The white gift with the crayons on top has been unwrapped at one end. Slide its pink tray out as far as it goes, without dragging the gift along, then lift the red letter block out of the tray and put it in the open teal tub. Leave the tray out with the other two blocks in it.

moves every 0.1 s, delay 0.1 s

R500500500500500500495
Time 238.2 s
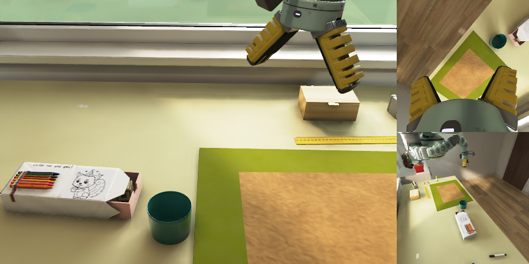C534 R533559370491599488424501566087e538515417

R496500500499502502500
R489500500499504504484
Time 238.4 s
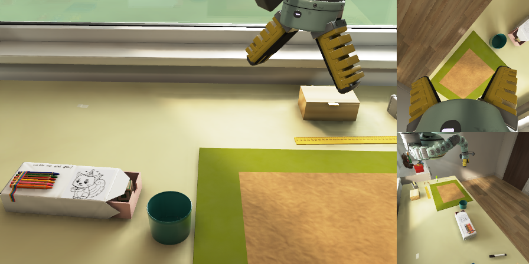C534 R531559371489599487426500567083e538515417

R481501500498507507500
R475503500496510509480
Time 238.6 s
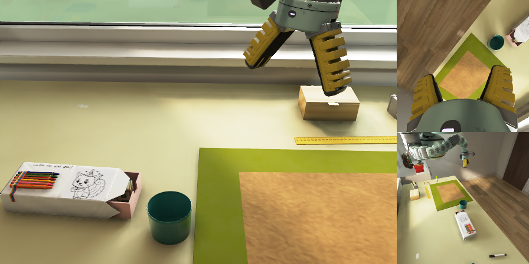C534 R528559370485598487428498570073e537514417

R476504500496510510500
R480505501497509509500
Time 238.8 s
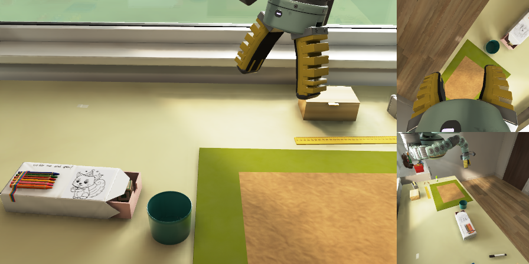C534 R522560371476596486435495576061e537514418

R484505501497508507500
R485507503497508507486
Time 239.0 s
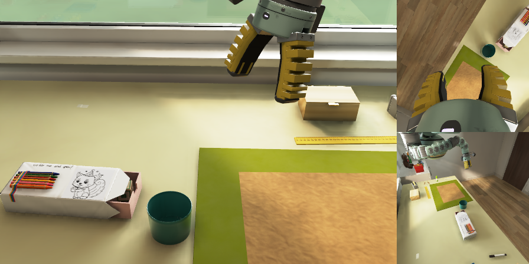C534 R520561371472595485439494579061e537516419

R482510506496509508500
R479513508496511510484e543558488
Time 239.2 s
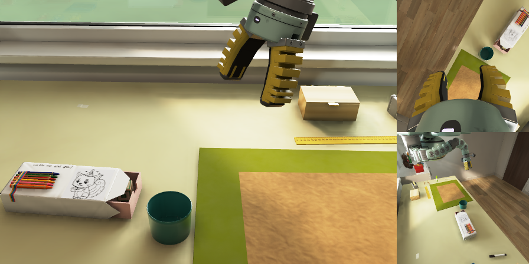C534 R517562370465592483442493581046e538523418

R474523515495516512500e548557490
R468539527496521514494e550560494
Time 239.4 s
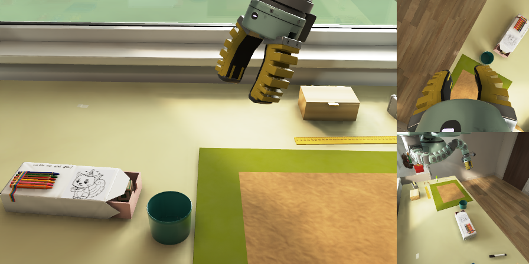C534 R513561370459589481448495585041e544529416

R467556536497523515500e550570499
R470561542498523517493e545571502
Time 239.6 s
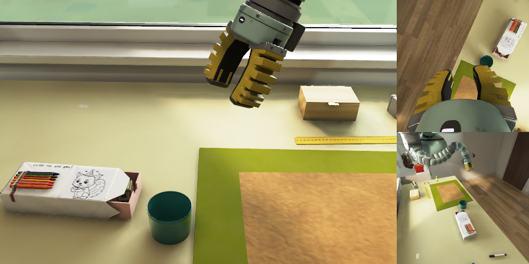C534 R507571375451585484461495592037e551539415

R474557543499521518500e537563509
R482549537498517516494
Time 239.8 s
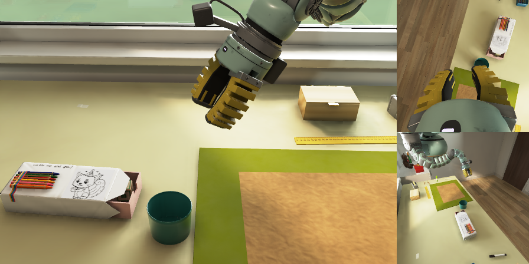C534 R502583385439579492476491597032e559553417

R487543528495514513500
R489546529495513512495
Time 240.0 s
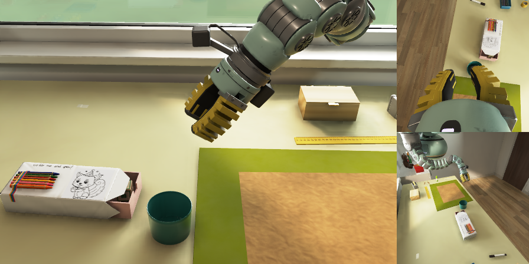C534 R499592391432573496487493599028e563561420

R491547529496511512500
R493547530496511511495
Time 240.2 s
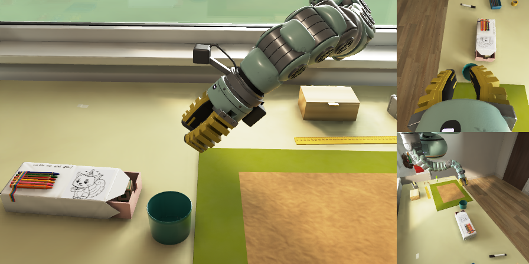C534 R497601397426567501496494600025e565570425

R495545529496510509500
R495541526496509508497
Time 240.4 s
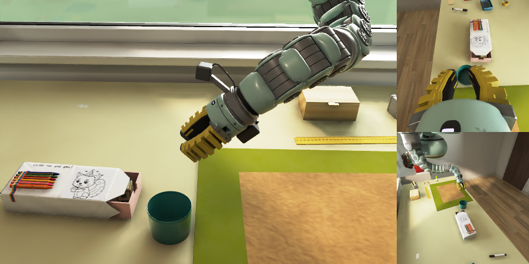C534 R496608402423563504502496600023e566577429

R496534521497507507500
R497524515498505505500
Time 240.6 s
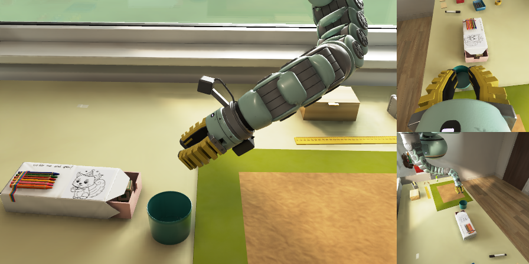C534 R495616407419558508509499600022e566583433

R498513510498503503500
hold
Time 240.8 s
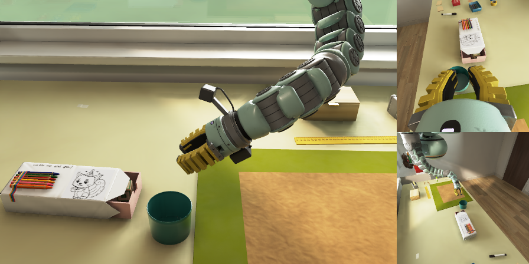C534 R495618409418557508511500599022e566585435

R500502501
hold
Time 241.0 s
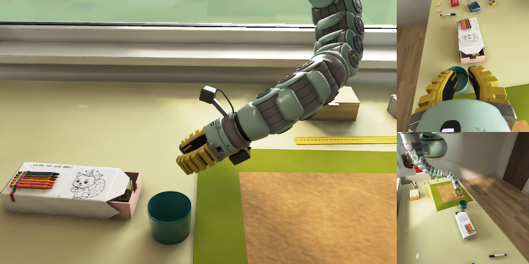C534 R495619409418557508510501599022e566585435

hold
R500503500
R500510500e499510500
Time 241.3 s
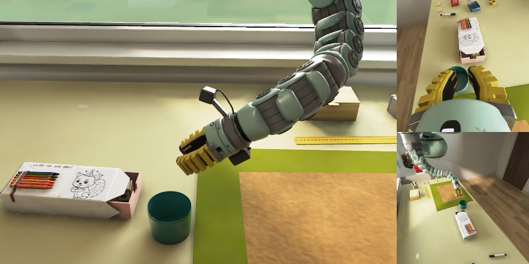C534 R495619409418557508510500599022e566586435

R500518500e499519500
R501524500e500524500
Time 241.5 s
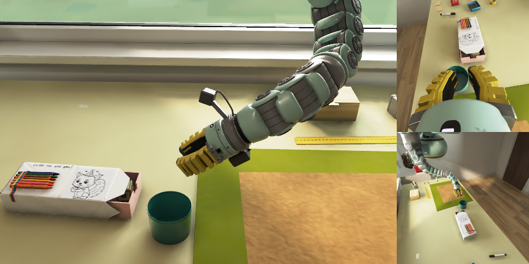C534 R495622409418557508511500599022e565589435

R501524500e499523500
R500521500e500521500
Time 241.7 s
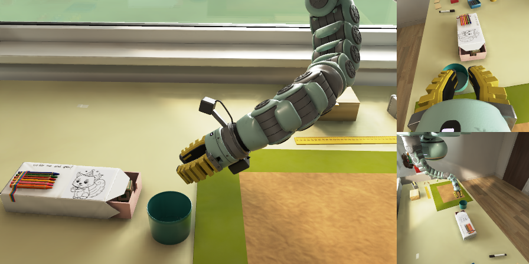C534 R495628409418557508510500599022e565594435

R500513500e500516499
Re501508499
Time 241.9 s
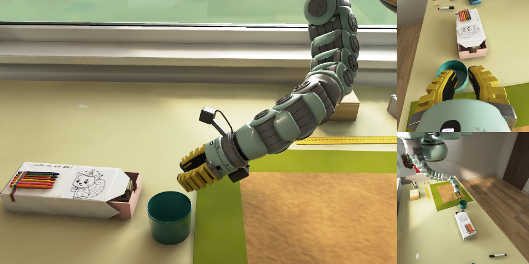C534 R495631409418557508510500599022e565598435

hold
hold
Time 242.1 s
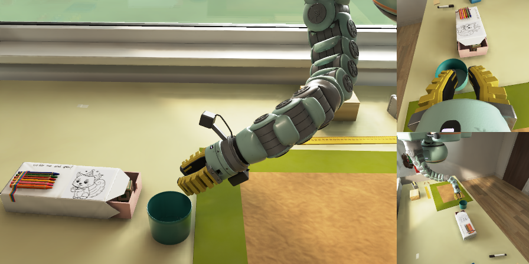C534 R495631409418557508510500599022e566598435

hold
hold
hold
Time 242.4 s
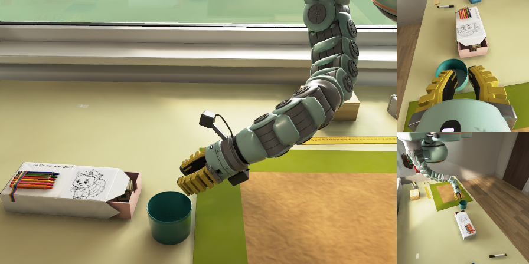C534 R495631409418557508510500599022e566598435

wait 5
R493505502500501498500
R486510504500501496500
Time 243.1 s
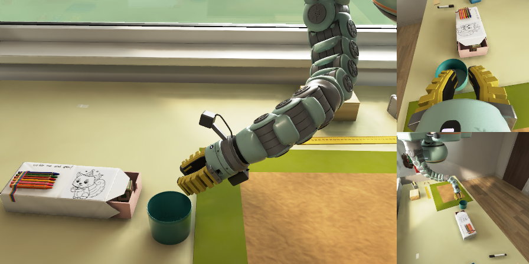C534 R493632410419559509511500599022e565598435

R480513506500501495500
R481515505499501494500
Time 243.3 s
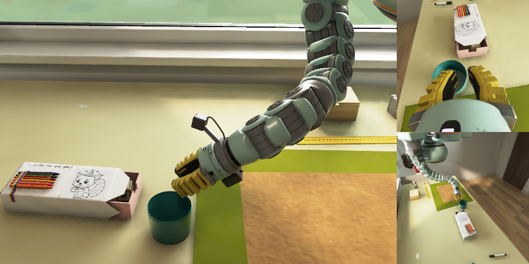C534 R490635410421561510512499599022e560598435

R485515504
R491515502499500497500
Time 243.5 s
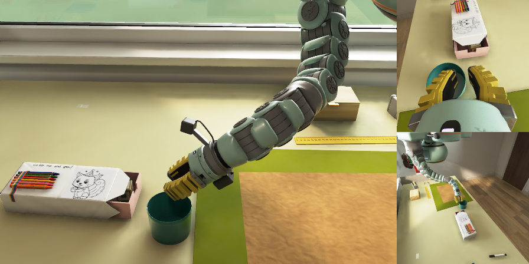C534 R486638411423563509512500599022e556598435

R498516502
R499513501
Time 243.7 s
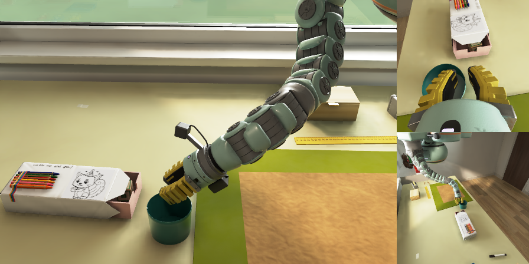C534 R486641412424564509512500599022e554599436

R500508501
hold
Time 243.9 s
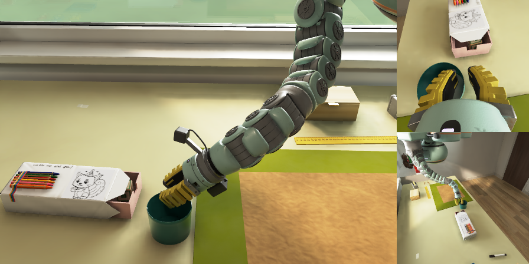C534 R486643412424564509512500599022e554599436

hold
R500500499500500500478
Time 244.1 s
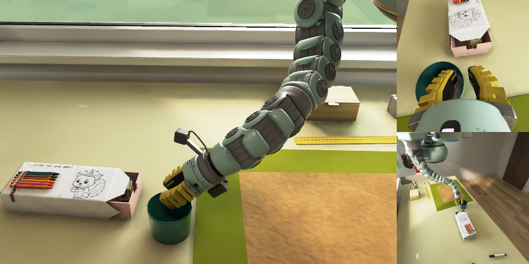C534 R486643412424564509512500599022e554599436

hold
hold
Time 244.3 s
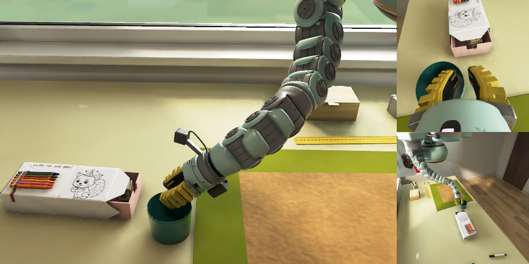C534 R486643412424564509512500599022e554599436

R500499500
hold
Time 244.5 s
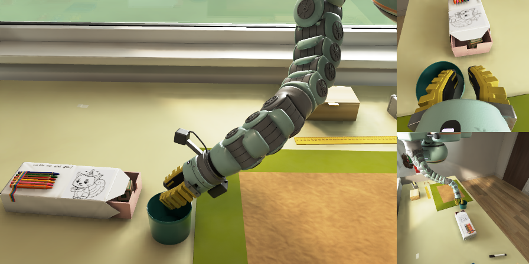C534 R486643412424564509512500599017e554599436

hold
hold
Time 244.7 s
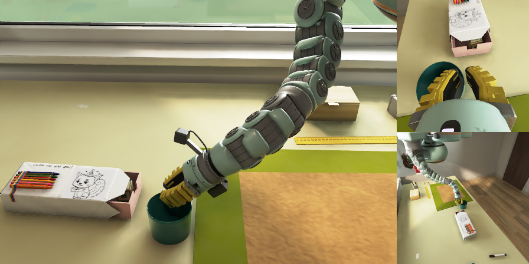C534 R486643412424564509512500599003e554599436

hold
hold
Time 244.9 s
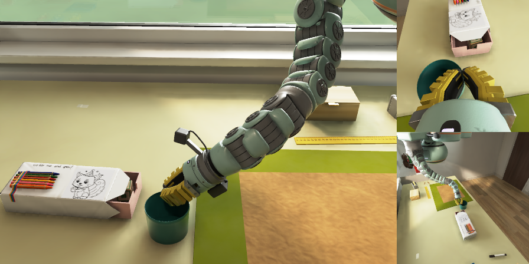C534 R486643412424564509512500599001e554599436

hold
hold
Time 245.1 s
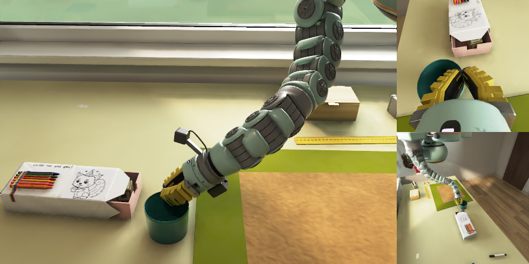C534 R486642412424564509512500599001e554599436

hold
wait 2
R499498494
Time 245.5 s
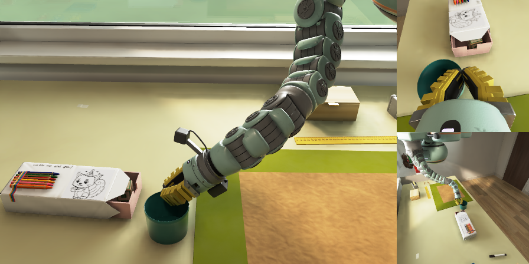C534 R486642412424564509512500599001e554599436

R497496488
R496496483
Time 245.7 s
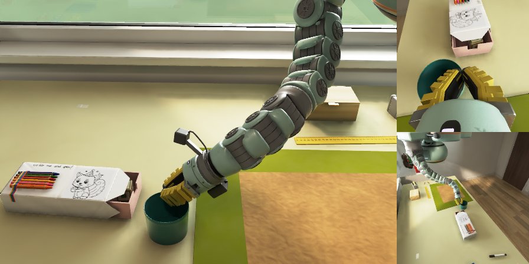C534 R485642409424564509512500599001e552598434

R495499483
R497504487
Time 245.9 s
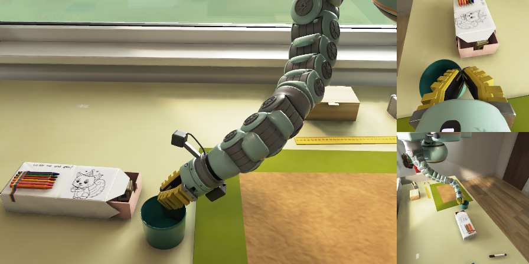C534 R484642406424564510512500599000e550596432

R498504491500500500512
R499504497
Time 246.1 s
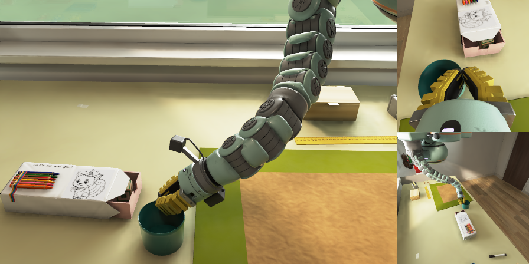C534 R484642403424564510512500599002e547595430

R500502499
hold
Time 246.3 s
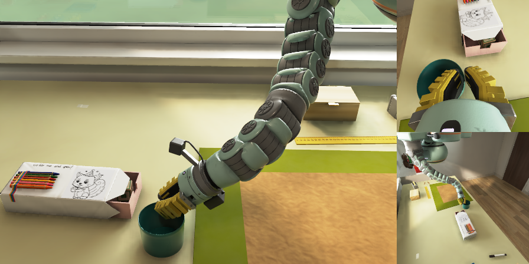C534 R484643403424564510512500599020e547595429

hold
hold
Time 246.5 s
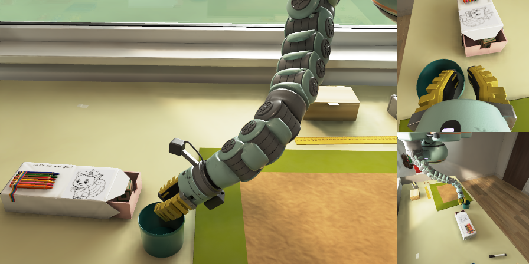C534 R484643403424564509512500599020e547595429

R500491500
R499482501500500500489
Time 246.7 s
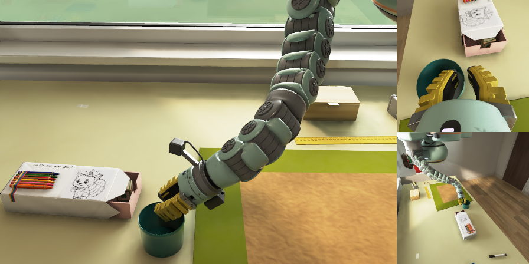C534 R484641403424564509512500599020e548595430

R496477509
R492478518500500501480
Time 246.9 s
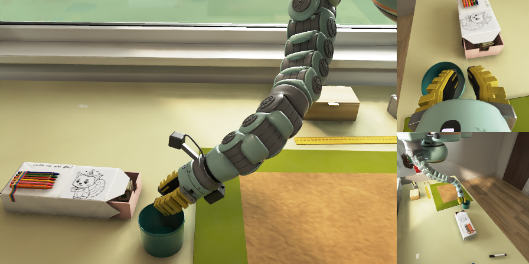C534 R483636406424564509512500599015e550594430

R489486528500500503500
R488493530501500505500
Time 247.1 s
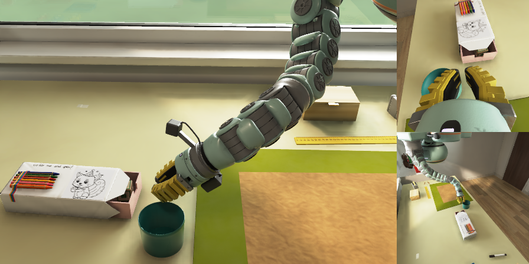C534 R481633412423563509512500599000e552595433

R491499526501500506500
R494500518501500506500
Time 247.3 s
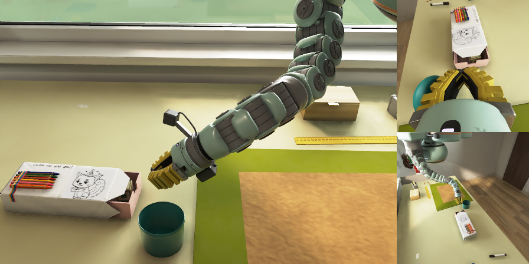C534 R479633417420560510512500599000e553597437

R497500509
R498499503500500502500
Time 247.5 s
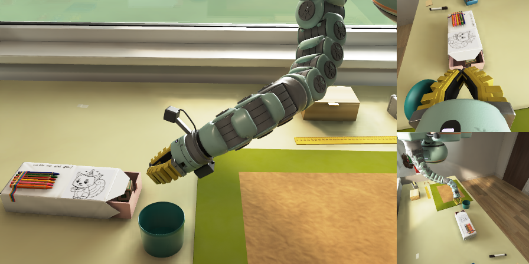C534 R478633418419558510512500599000e554599438

hold
hold
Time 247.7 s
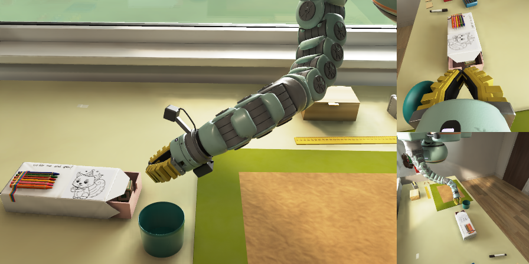C534 R478633418419557510512500599000e554599439

R493505500500500499500
R485509501500500497500
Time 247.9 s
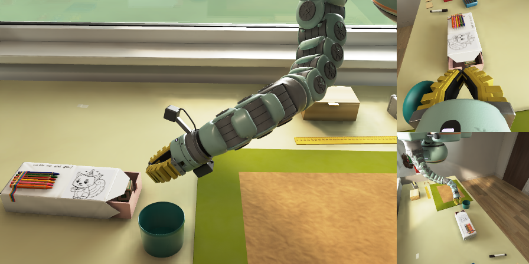C534 R478634418419558510512500599000e553599439

R479512502499500496500
R479514502499500495500
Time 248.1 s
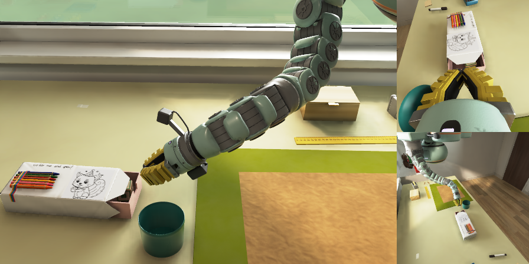C534 R472637419421560510512500599000e547598439

R479515502499500496500
R480513502500500496500
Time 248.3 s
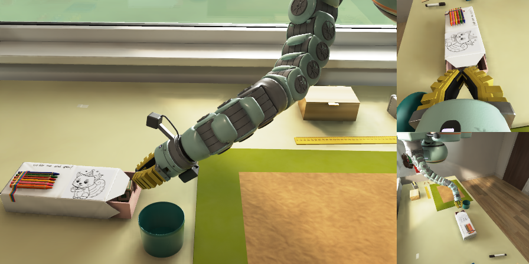C534 R467640419422562510513500599000e541597439

R487512502
R492509501499500498500
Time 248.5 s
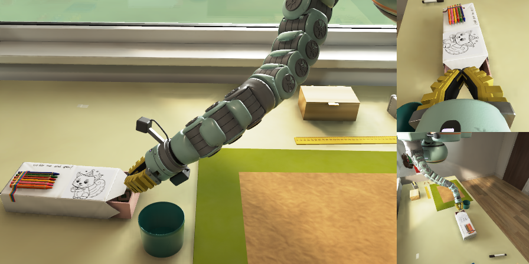C534 R465642419423564510513500599000e537596439

R497510501
R497507500
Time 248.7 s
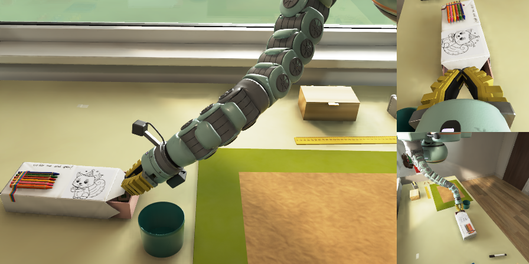C534 R464643419424564510513500599000e535596439

R503505499
R510504498
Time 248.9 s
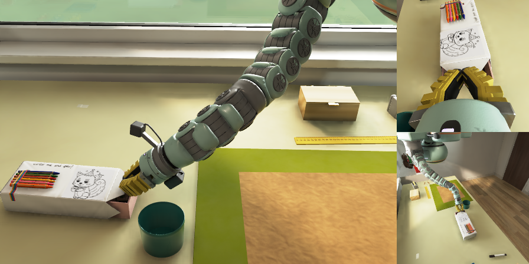C534 R464644419424564510513500599000e534596439

R514503498
R514502498
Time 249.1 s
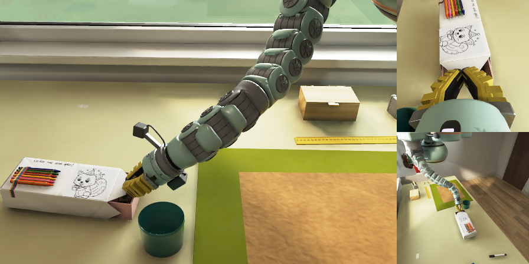C534 R467644419424564509513500599000e537597439

R513502498
R513502498
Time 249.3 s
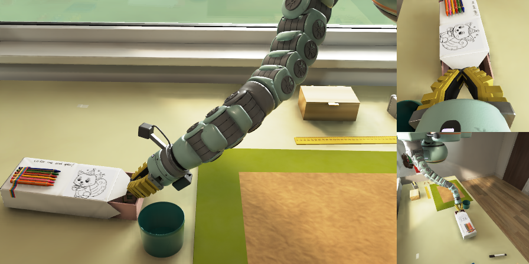C534 R469644419424564509513501599000e539598439

R514502498
R514502498
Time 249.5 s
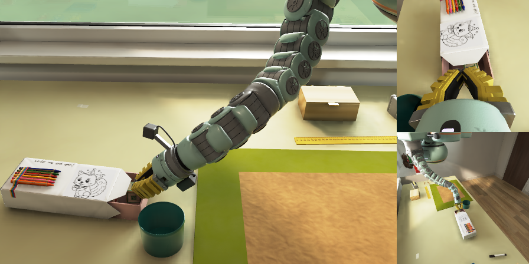C534 R471644418424564509513501599000e542599439

R514502498
R514502498
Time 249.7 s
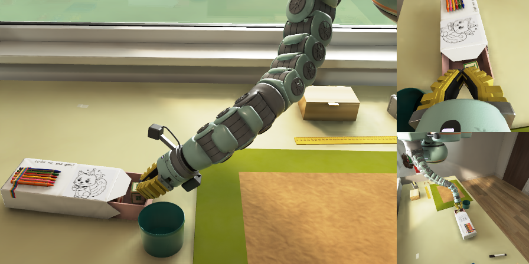C534 R474644418424564509513501599000e544599439

R514502498
R514502498
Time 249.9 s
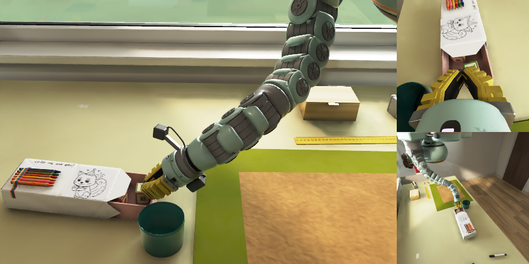C534 R476644418424564509513501599000e547600439

R514502498
R514502499
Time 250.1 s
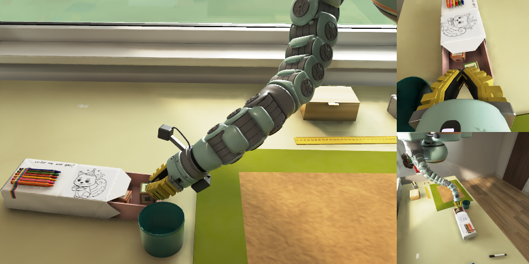C534 R479645417424564509513501599000e549600439

R513502499
R513502499
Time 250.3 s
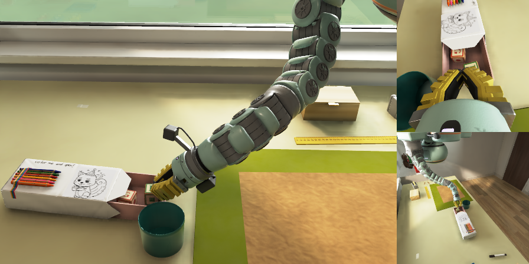C534 R482645417424564509513501599000e551601439

R514502498
R514502499
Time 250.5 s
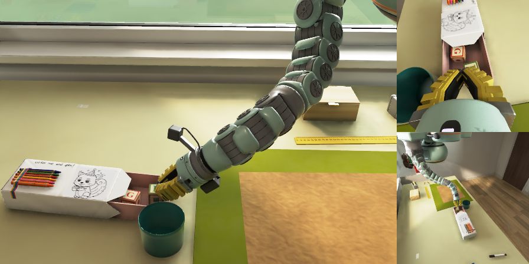C534 R484645417424564509513501599000e554601439

R514502499
R514501499
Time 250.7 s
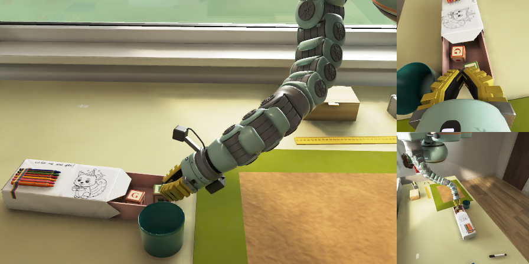C534 R486645417424564509513501599000e556601439

R514501498
R514501498501500500500
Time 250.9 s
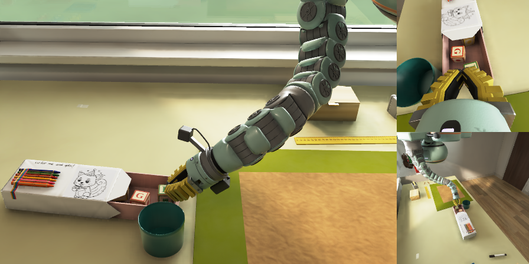C534 R488645416424564509513501599000e558601439

R513502498
R512502499
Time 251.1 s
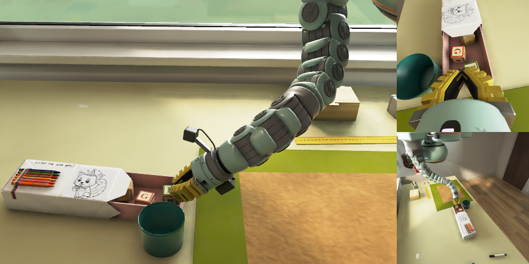C534 R491645416424564510513500599000e560602439

R508502500
R505502500
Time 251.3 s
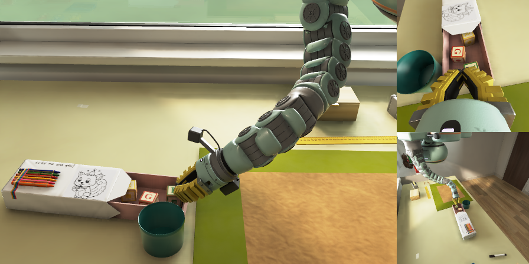C534 R493645416424564510513500599000e561602439

hold
hold
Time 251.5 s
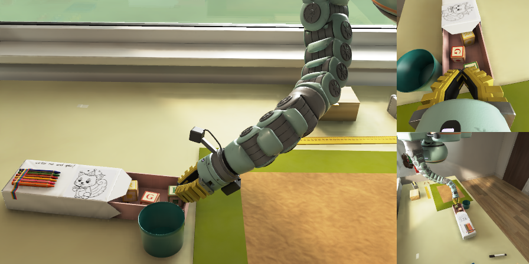C534 R493645416424564510513500599000e562602439

hold
R499491500500500499500
R497482500499501498510
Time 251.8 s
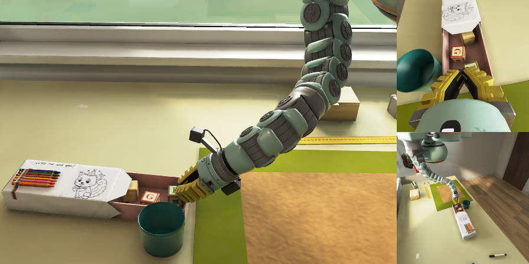C534 R493644416424564510513500599000e562601439

R493479500495505496506
R492485500491509494508
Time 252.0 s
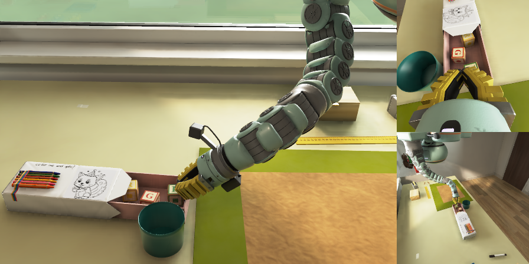C534 R492640416425566510514501599000e562599438

R493492499489511492500
R494496499488511491507
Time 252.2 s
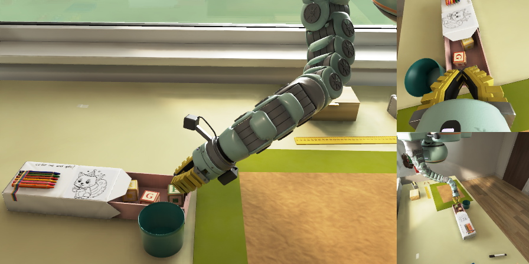C534 R490638416431571510523509597005e559596436

R493498499488511490500
R494499499488512490507
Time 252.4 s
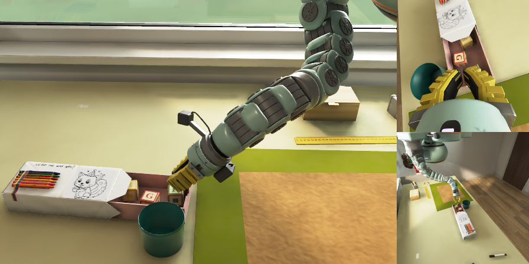C534 R489637415436577508531516594011e556594435

R494499499488512490500
R495499499488512491500
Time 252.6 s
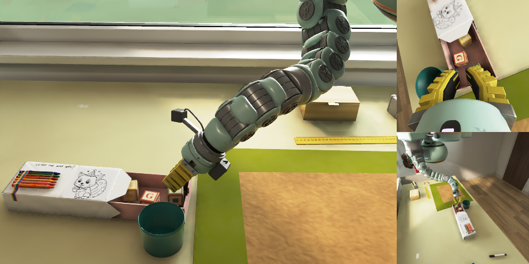C534 R488637415442582507541521589013e553592435

R494498499488511491500
R494498499488511490504
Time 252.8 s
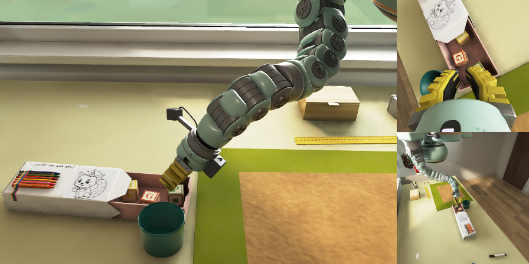C534 R487637415446584505547525585013e550590435

R494499499488512490500
R495500499488512490500
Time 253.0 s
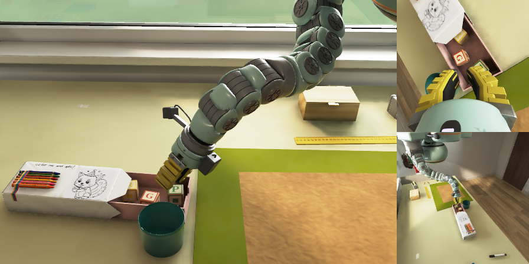C534 R485636415454589500557530576019e546588435

R495500499488512490500
R494499500487511490504
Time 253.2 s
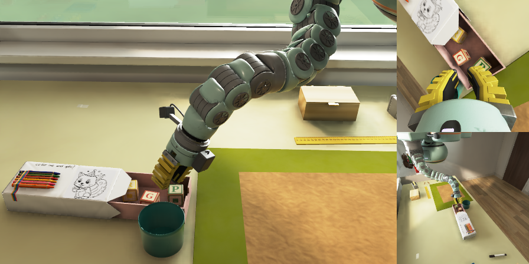C534 R485636415459591497564531571019e542587436

R494498499487511491500
R494498499488512491500
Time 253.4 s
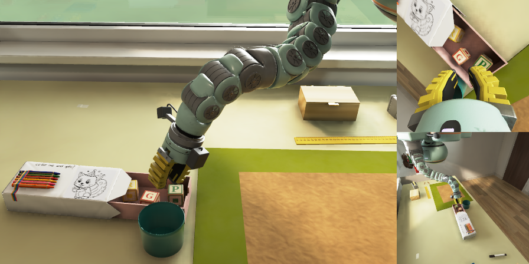C534 R483636415465593491571533562025e539586438

R494498498488512490500
R494498499487512490505
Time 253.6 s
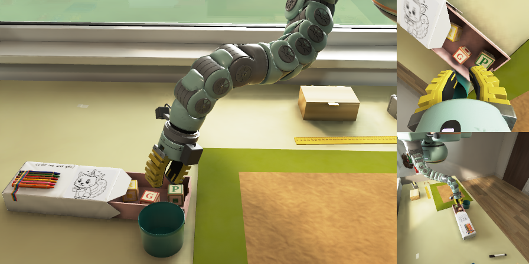C534 R482636414471594485580533551025e535584439

R495499500487511490500
R496500499488511490500
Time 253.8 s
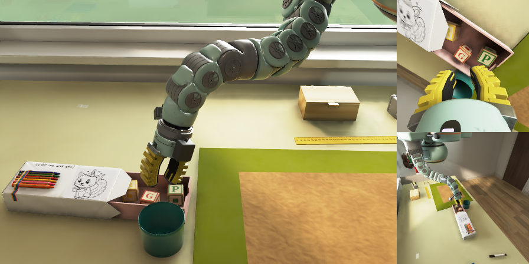C534 R481635414474595480584532543031e532584442

R494500499488511490500
R494499499488512490504
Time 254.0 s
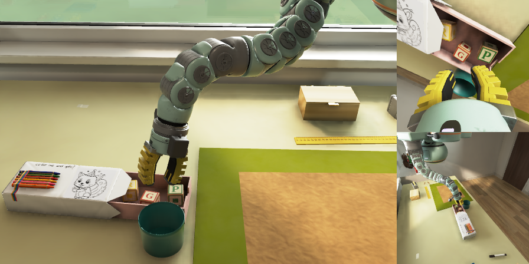C534 R480635414480594472591528532031e528583445

R494498500488512491500
R495498499487511491500
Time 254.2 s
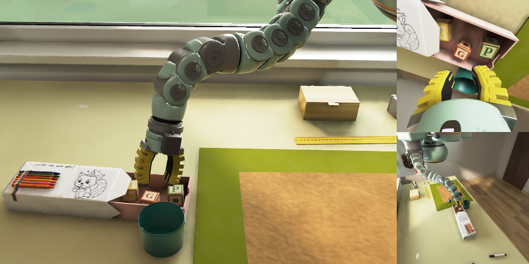C534 R478635414484592466595524521037e525583448

R494499499487511490500
R493499499487512490504
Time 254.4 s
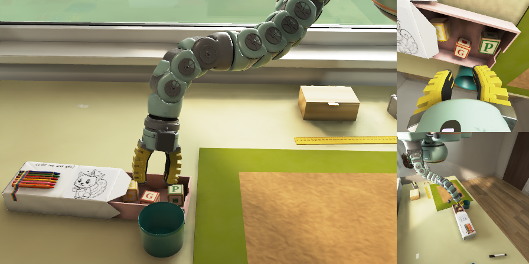C534 R478635413486591460597521514037e522583451

R494499499488512490500
R495499499488512491500
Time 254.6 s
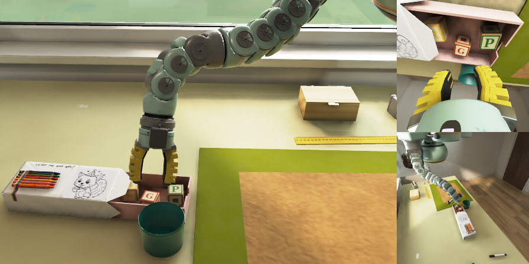C534 R476635413489588453599515504042e519583455

R495498500489510492500
R496499500490509492500
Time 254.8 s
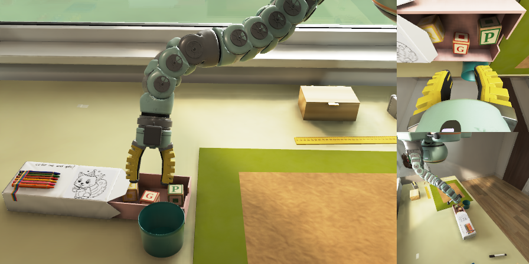C534 R475635413490584447599509495042e517583458

R496499500492507494500
R497499499494505496500
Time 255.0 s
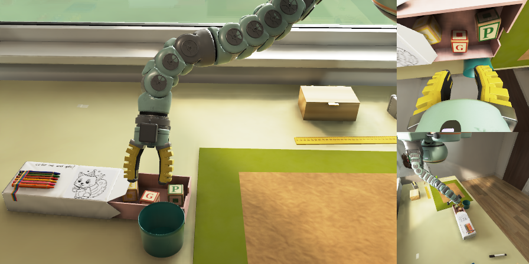C534 R474634413491580441599502488042e516583460

hold
hold
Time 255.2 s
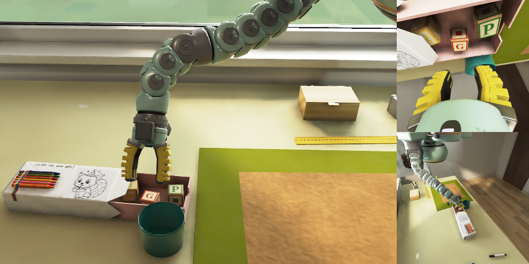C534 R474634413491579439599500486042e515583461

R500500500500500500500
hold
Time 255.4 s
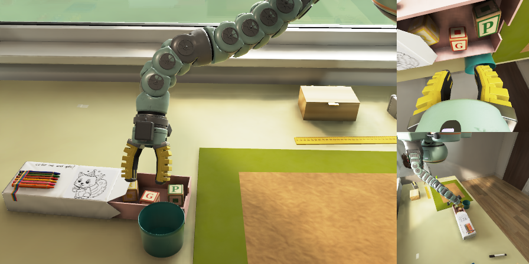C534 R474634413491579439599500486042e515583461

R500502500
R501509500
R502518500
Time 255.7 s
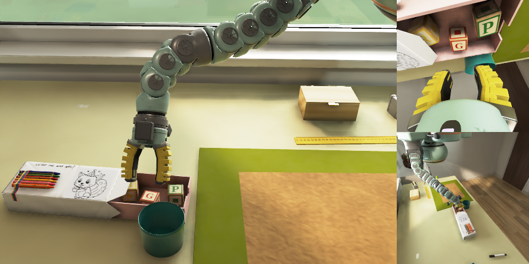C534 R474635413491579439599500486042e515584462

R502524501500499500500
R502523502
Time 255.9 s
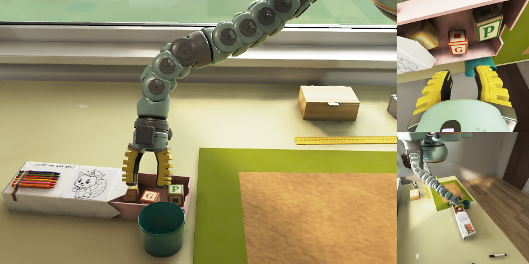C534 R474640412492579439599500486042e512584463

R501519502
R502516501
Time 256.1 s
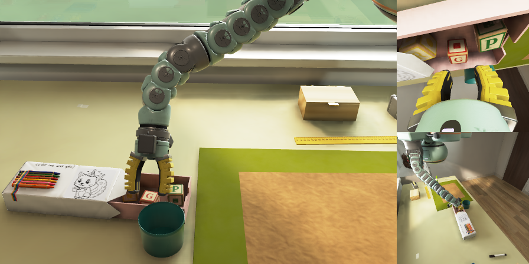C534 R474643413492579439599500487042e511585464

R502513500
R503510500
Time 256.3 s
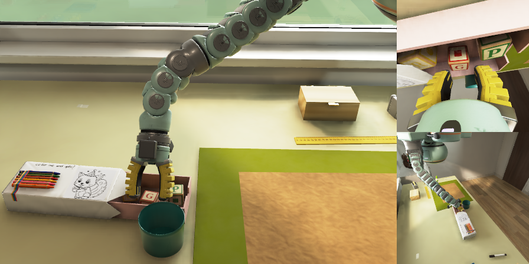C534 R475647413492578439599500487042e511586463

R502506500501501500500
hold
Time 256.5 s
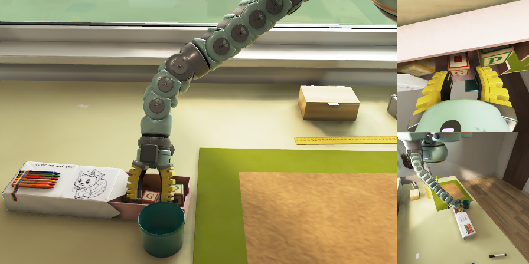C534 R475648413492579439599500487042e511587463

hold
R499500500500500500481
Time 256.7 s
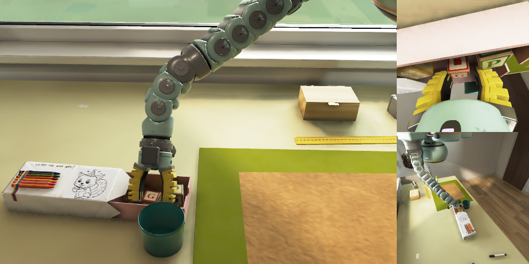C534 R475649413492579439599500486042e511587463

hold
hold
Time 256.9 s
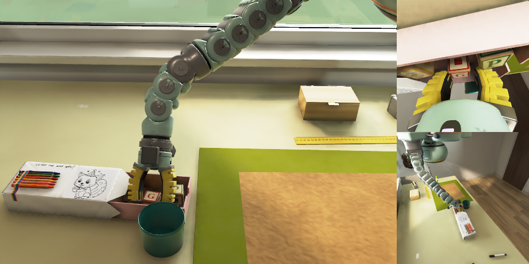C534 R475649413492579439599500486042e511587463

R500499500
hold
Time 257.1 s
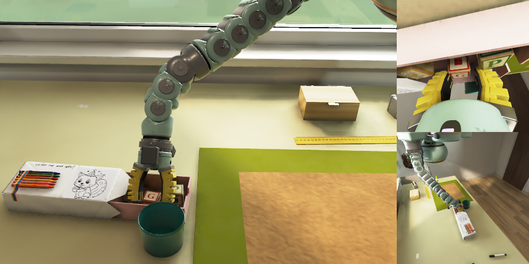C534 R475649413492579439599500486042e511587463

hold
hold
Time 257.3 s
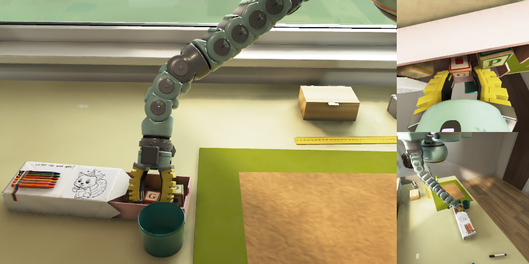C534 R475648413492579439599500486033e511587463

hold
hold
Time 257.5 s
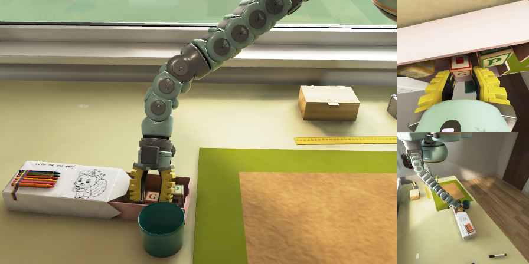C534 R475648413492579439599500486032e511587463

hold
hold
R500499500500500500490
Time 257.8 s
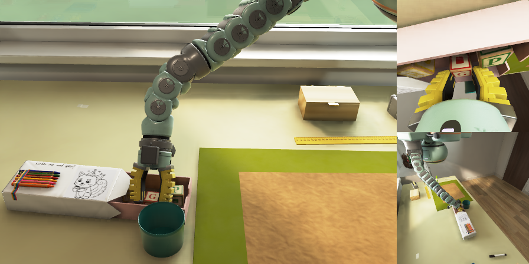C534 R475648413492579439599500486032e511587463

hold
R500500500
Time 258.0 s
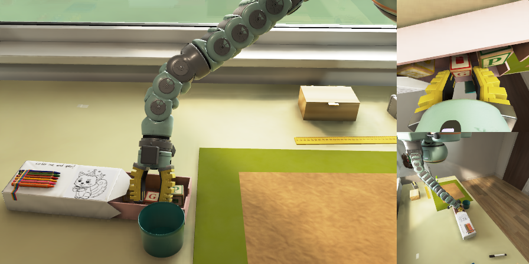C534 R475648413492579439599500486032e511587463

hold
hold
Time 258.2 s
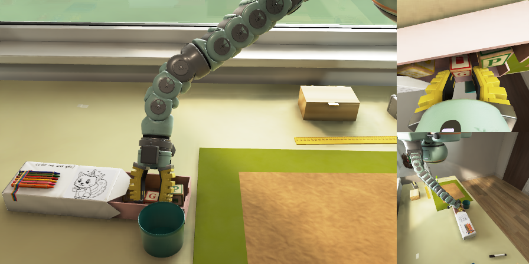C534 R475648413492579439599500486032e511587463

hold
hold
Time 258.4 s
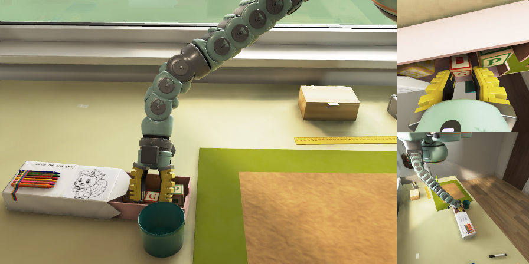C534 R475648413492579439599500486031e511587463

R501491499
R502480498
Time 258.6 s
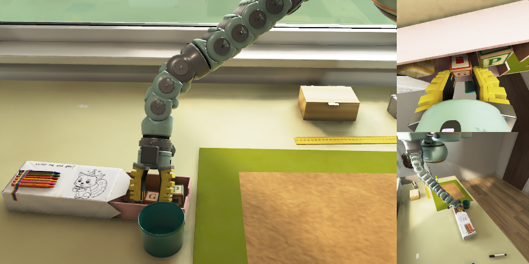C534 R475648413492579439599500486031e511586463

R501468498499500500504e508486504
R501463498
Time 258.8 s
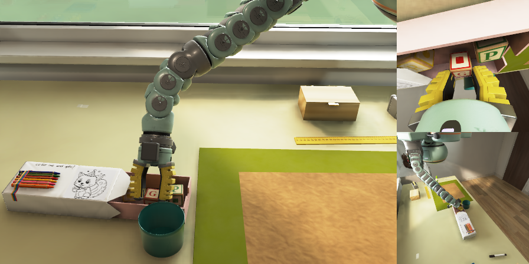C534 R476643412491579439599500486031e512583464

R501470497500501500500
R502483495500502500500
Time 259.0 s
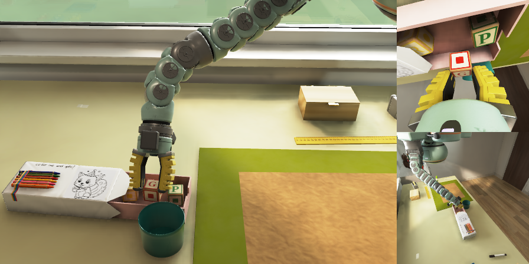C534 R476635412491579439599500485031e514579464

R504492493500504500500
R503493492500504500500
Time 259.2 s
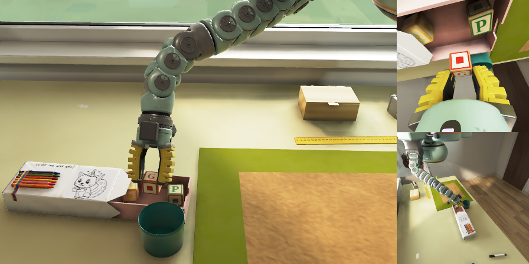C534 R476633411490579439599500484031e515578464

R501490489499503501500e509498492
R500488487499503502500e517505479
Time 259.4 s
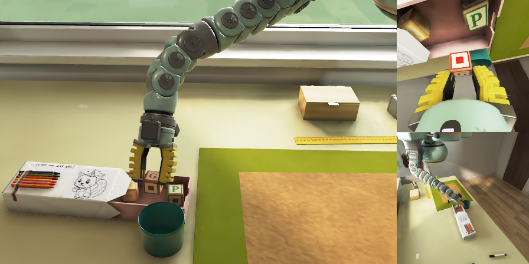C534 R477631409488579440598500480031e516577463

R503492489499505500500e526509472
R508499485501511499500e531508465
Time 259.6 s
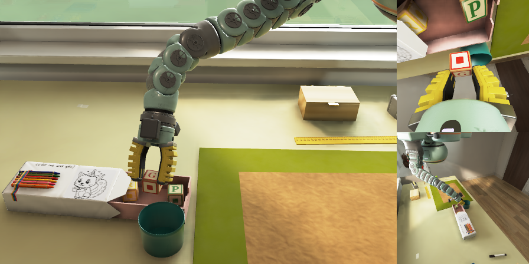C534 R477629407486578439598501478031e521579457

R511503479501515499500e533509462
R513502472501516500500
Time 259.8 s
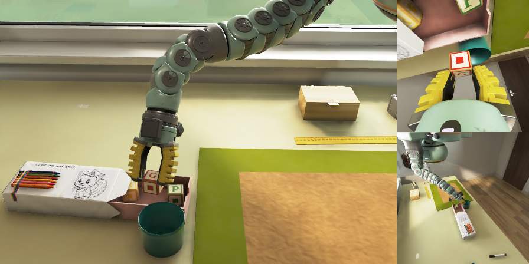C534 R479629404481579441595500470031e527580450

R510502475501514500500e524507473
R507501481500510500500e516505482
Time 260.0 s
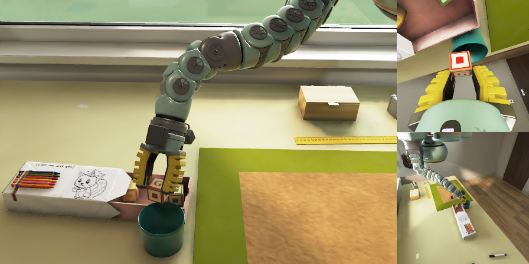C534 R481629399475579444591500459031e532582445

R504498486500507501500e509503489
R501498493500504501500
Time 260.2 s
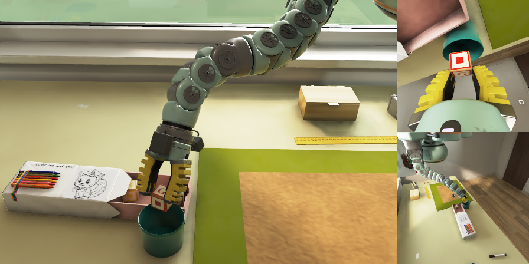C534 R482629395472579445589500454031e534582442

R502501498
hold
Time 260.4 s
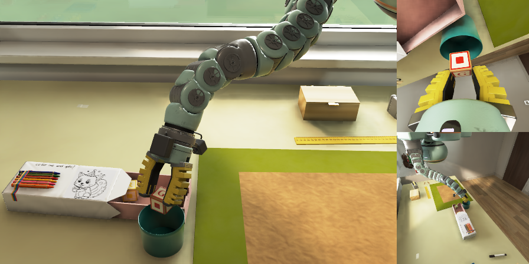C534 R483629393470579446587500451031e535583441

R499500500
hold
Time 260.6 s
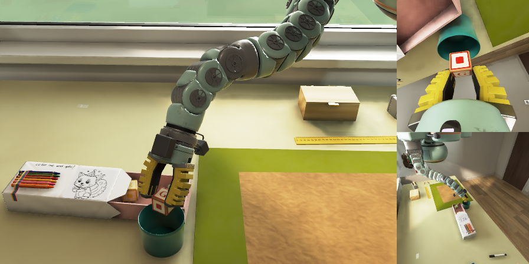C534 R483629394470579446587500452031e534583441

R500500500
R500501500
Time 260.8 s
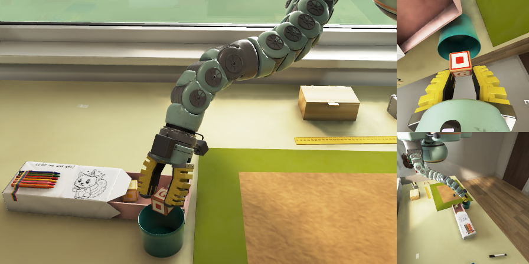C534 R483629394470579446587500451031e534583441

R499507498
R498512496e493507503
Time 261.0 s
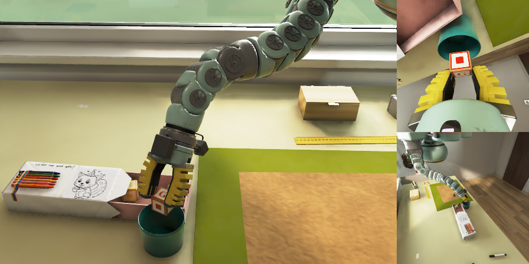C534 R482631393470579446587500452031e534583442

R498515497e492508505
R498514498e494508504
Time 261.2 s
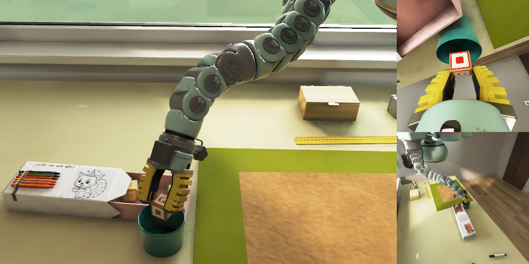C534 R482633392470579446587500452031e532585443

R499514499e494506505
R501512499500500500512
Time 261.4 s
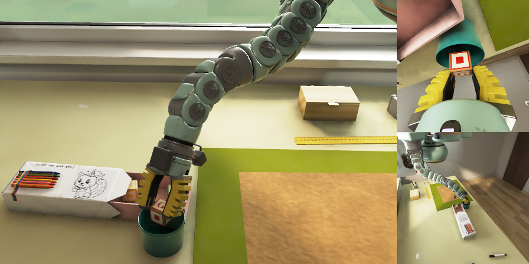C534 R482636392470579446588500452031e530586444

R500507501
hold
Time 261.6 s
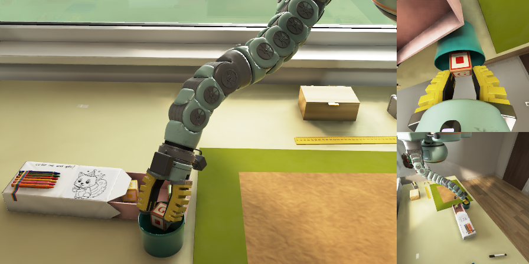C534 R482638392470579446587500451032e530587444

R500500500
hold
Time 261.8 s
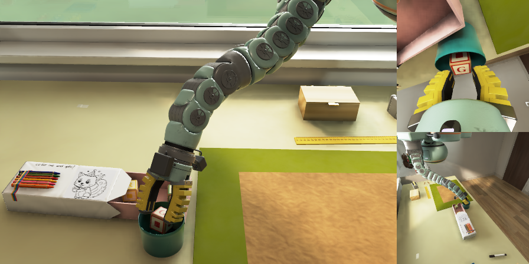C534 R482638392470579446587500451041e530587444

hold
hold
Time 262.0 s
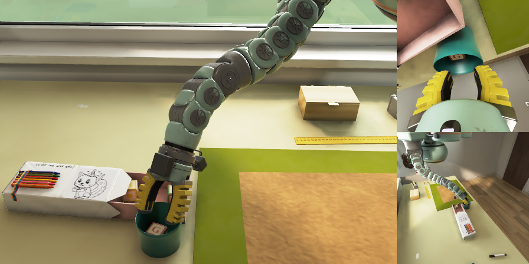C534 R482638392470579446587500451041e530587444

hold
R500491500
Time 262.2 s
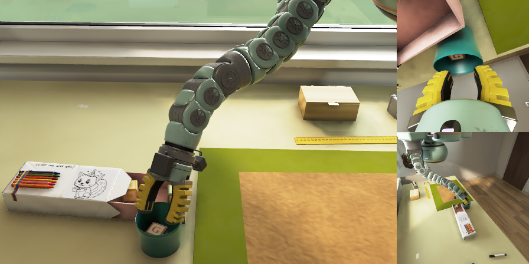C534 R482638392470579446587500451041e530587444

R500481500499500501519
R502471502496500502500
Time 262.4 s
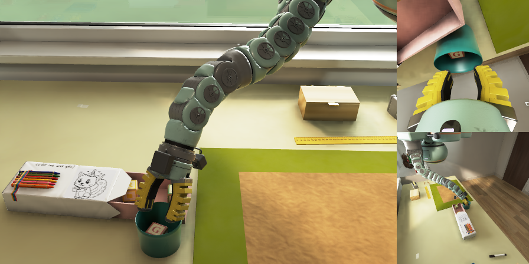C534 R482634392469578446587500451041e532586443

R504467507493500503538
R504467511491500505500
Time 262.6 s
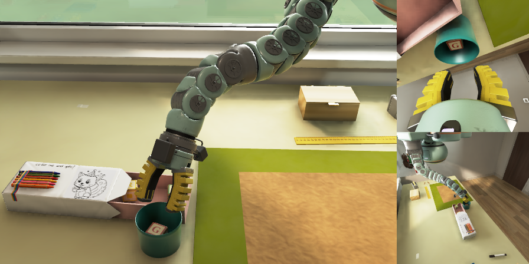C534 R483628393468575442588500452041e537584441

R505472513491500505540
R506478511492500504540
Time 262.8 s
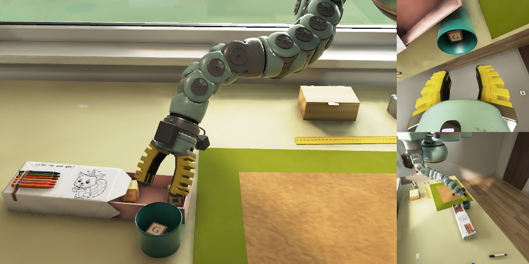C534 R484622396466570437588500452056e542582440

R504483508494500504500e514501500
R502489504496500503500e508504501
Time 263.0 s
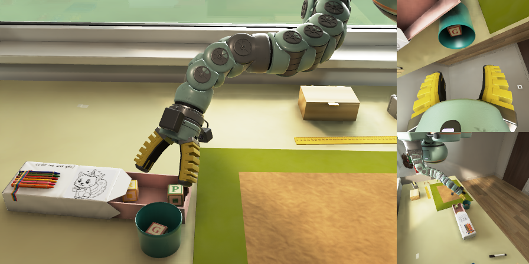C534 R485617399463565434588500452076e545582440

Re503501500
hold
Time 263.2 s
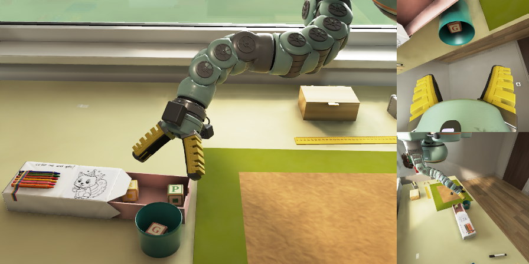C534 R485617399463564433588500452087e546582440

hold
hold
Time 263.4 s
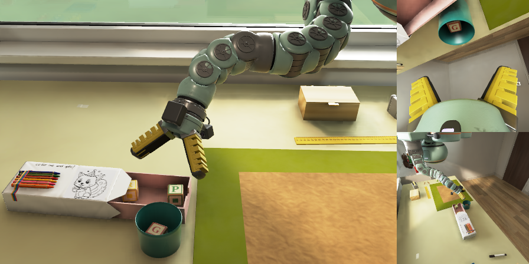C534 R485617399463564433588500452087e546582440

hold
hold
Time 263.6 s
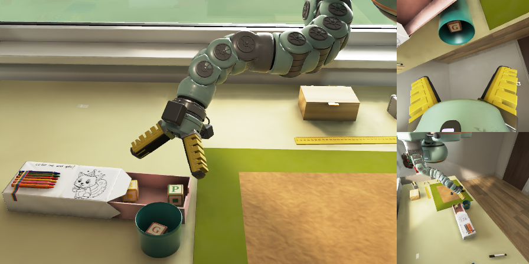C534 R485617399463564433587500452087e546582440

hold
hold
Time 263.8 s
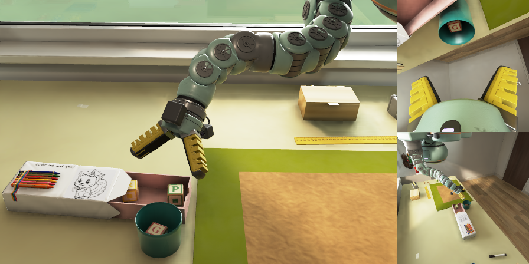C534 R485617399463564433587500452087e546582440

hold
hold
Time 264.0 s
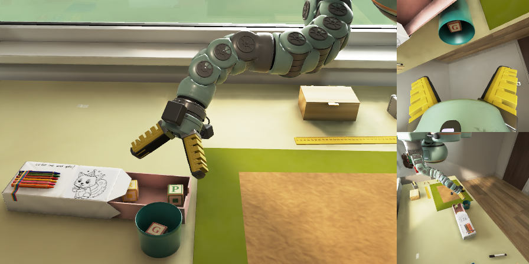C534 R485617399463564433587500452087e546582440

hold
hold
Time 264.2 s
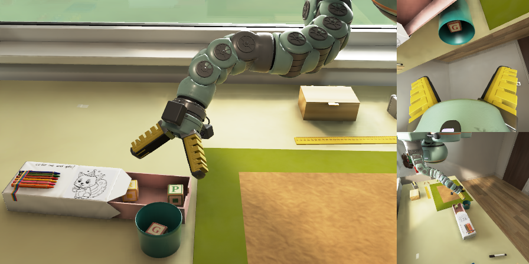C534 R485617399463564433587500452087e546582440

done
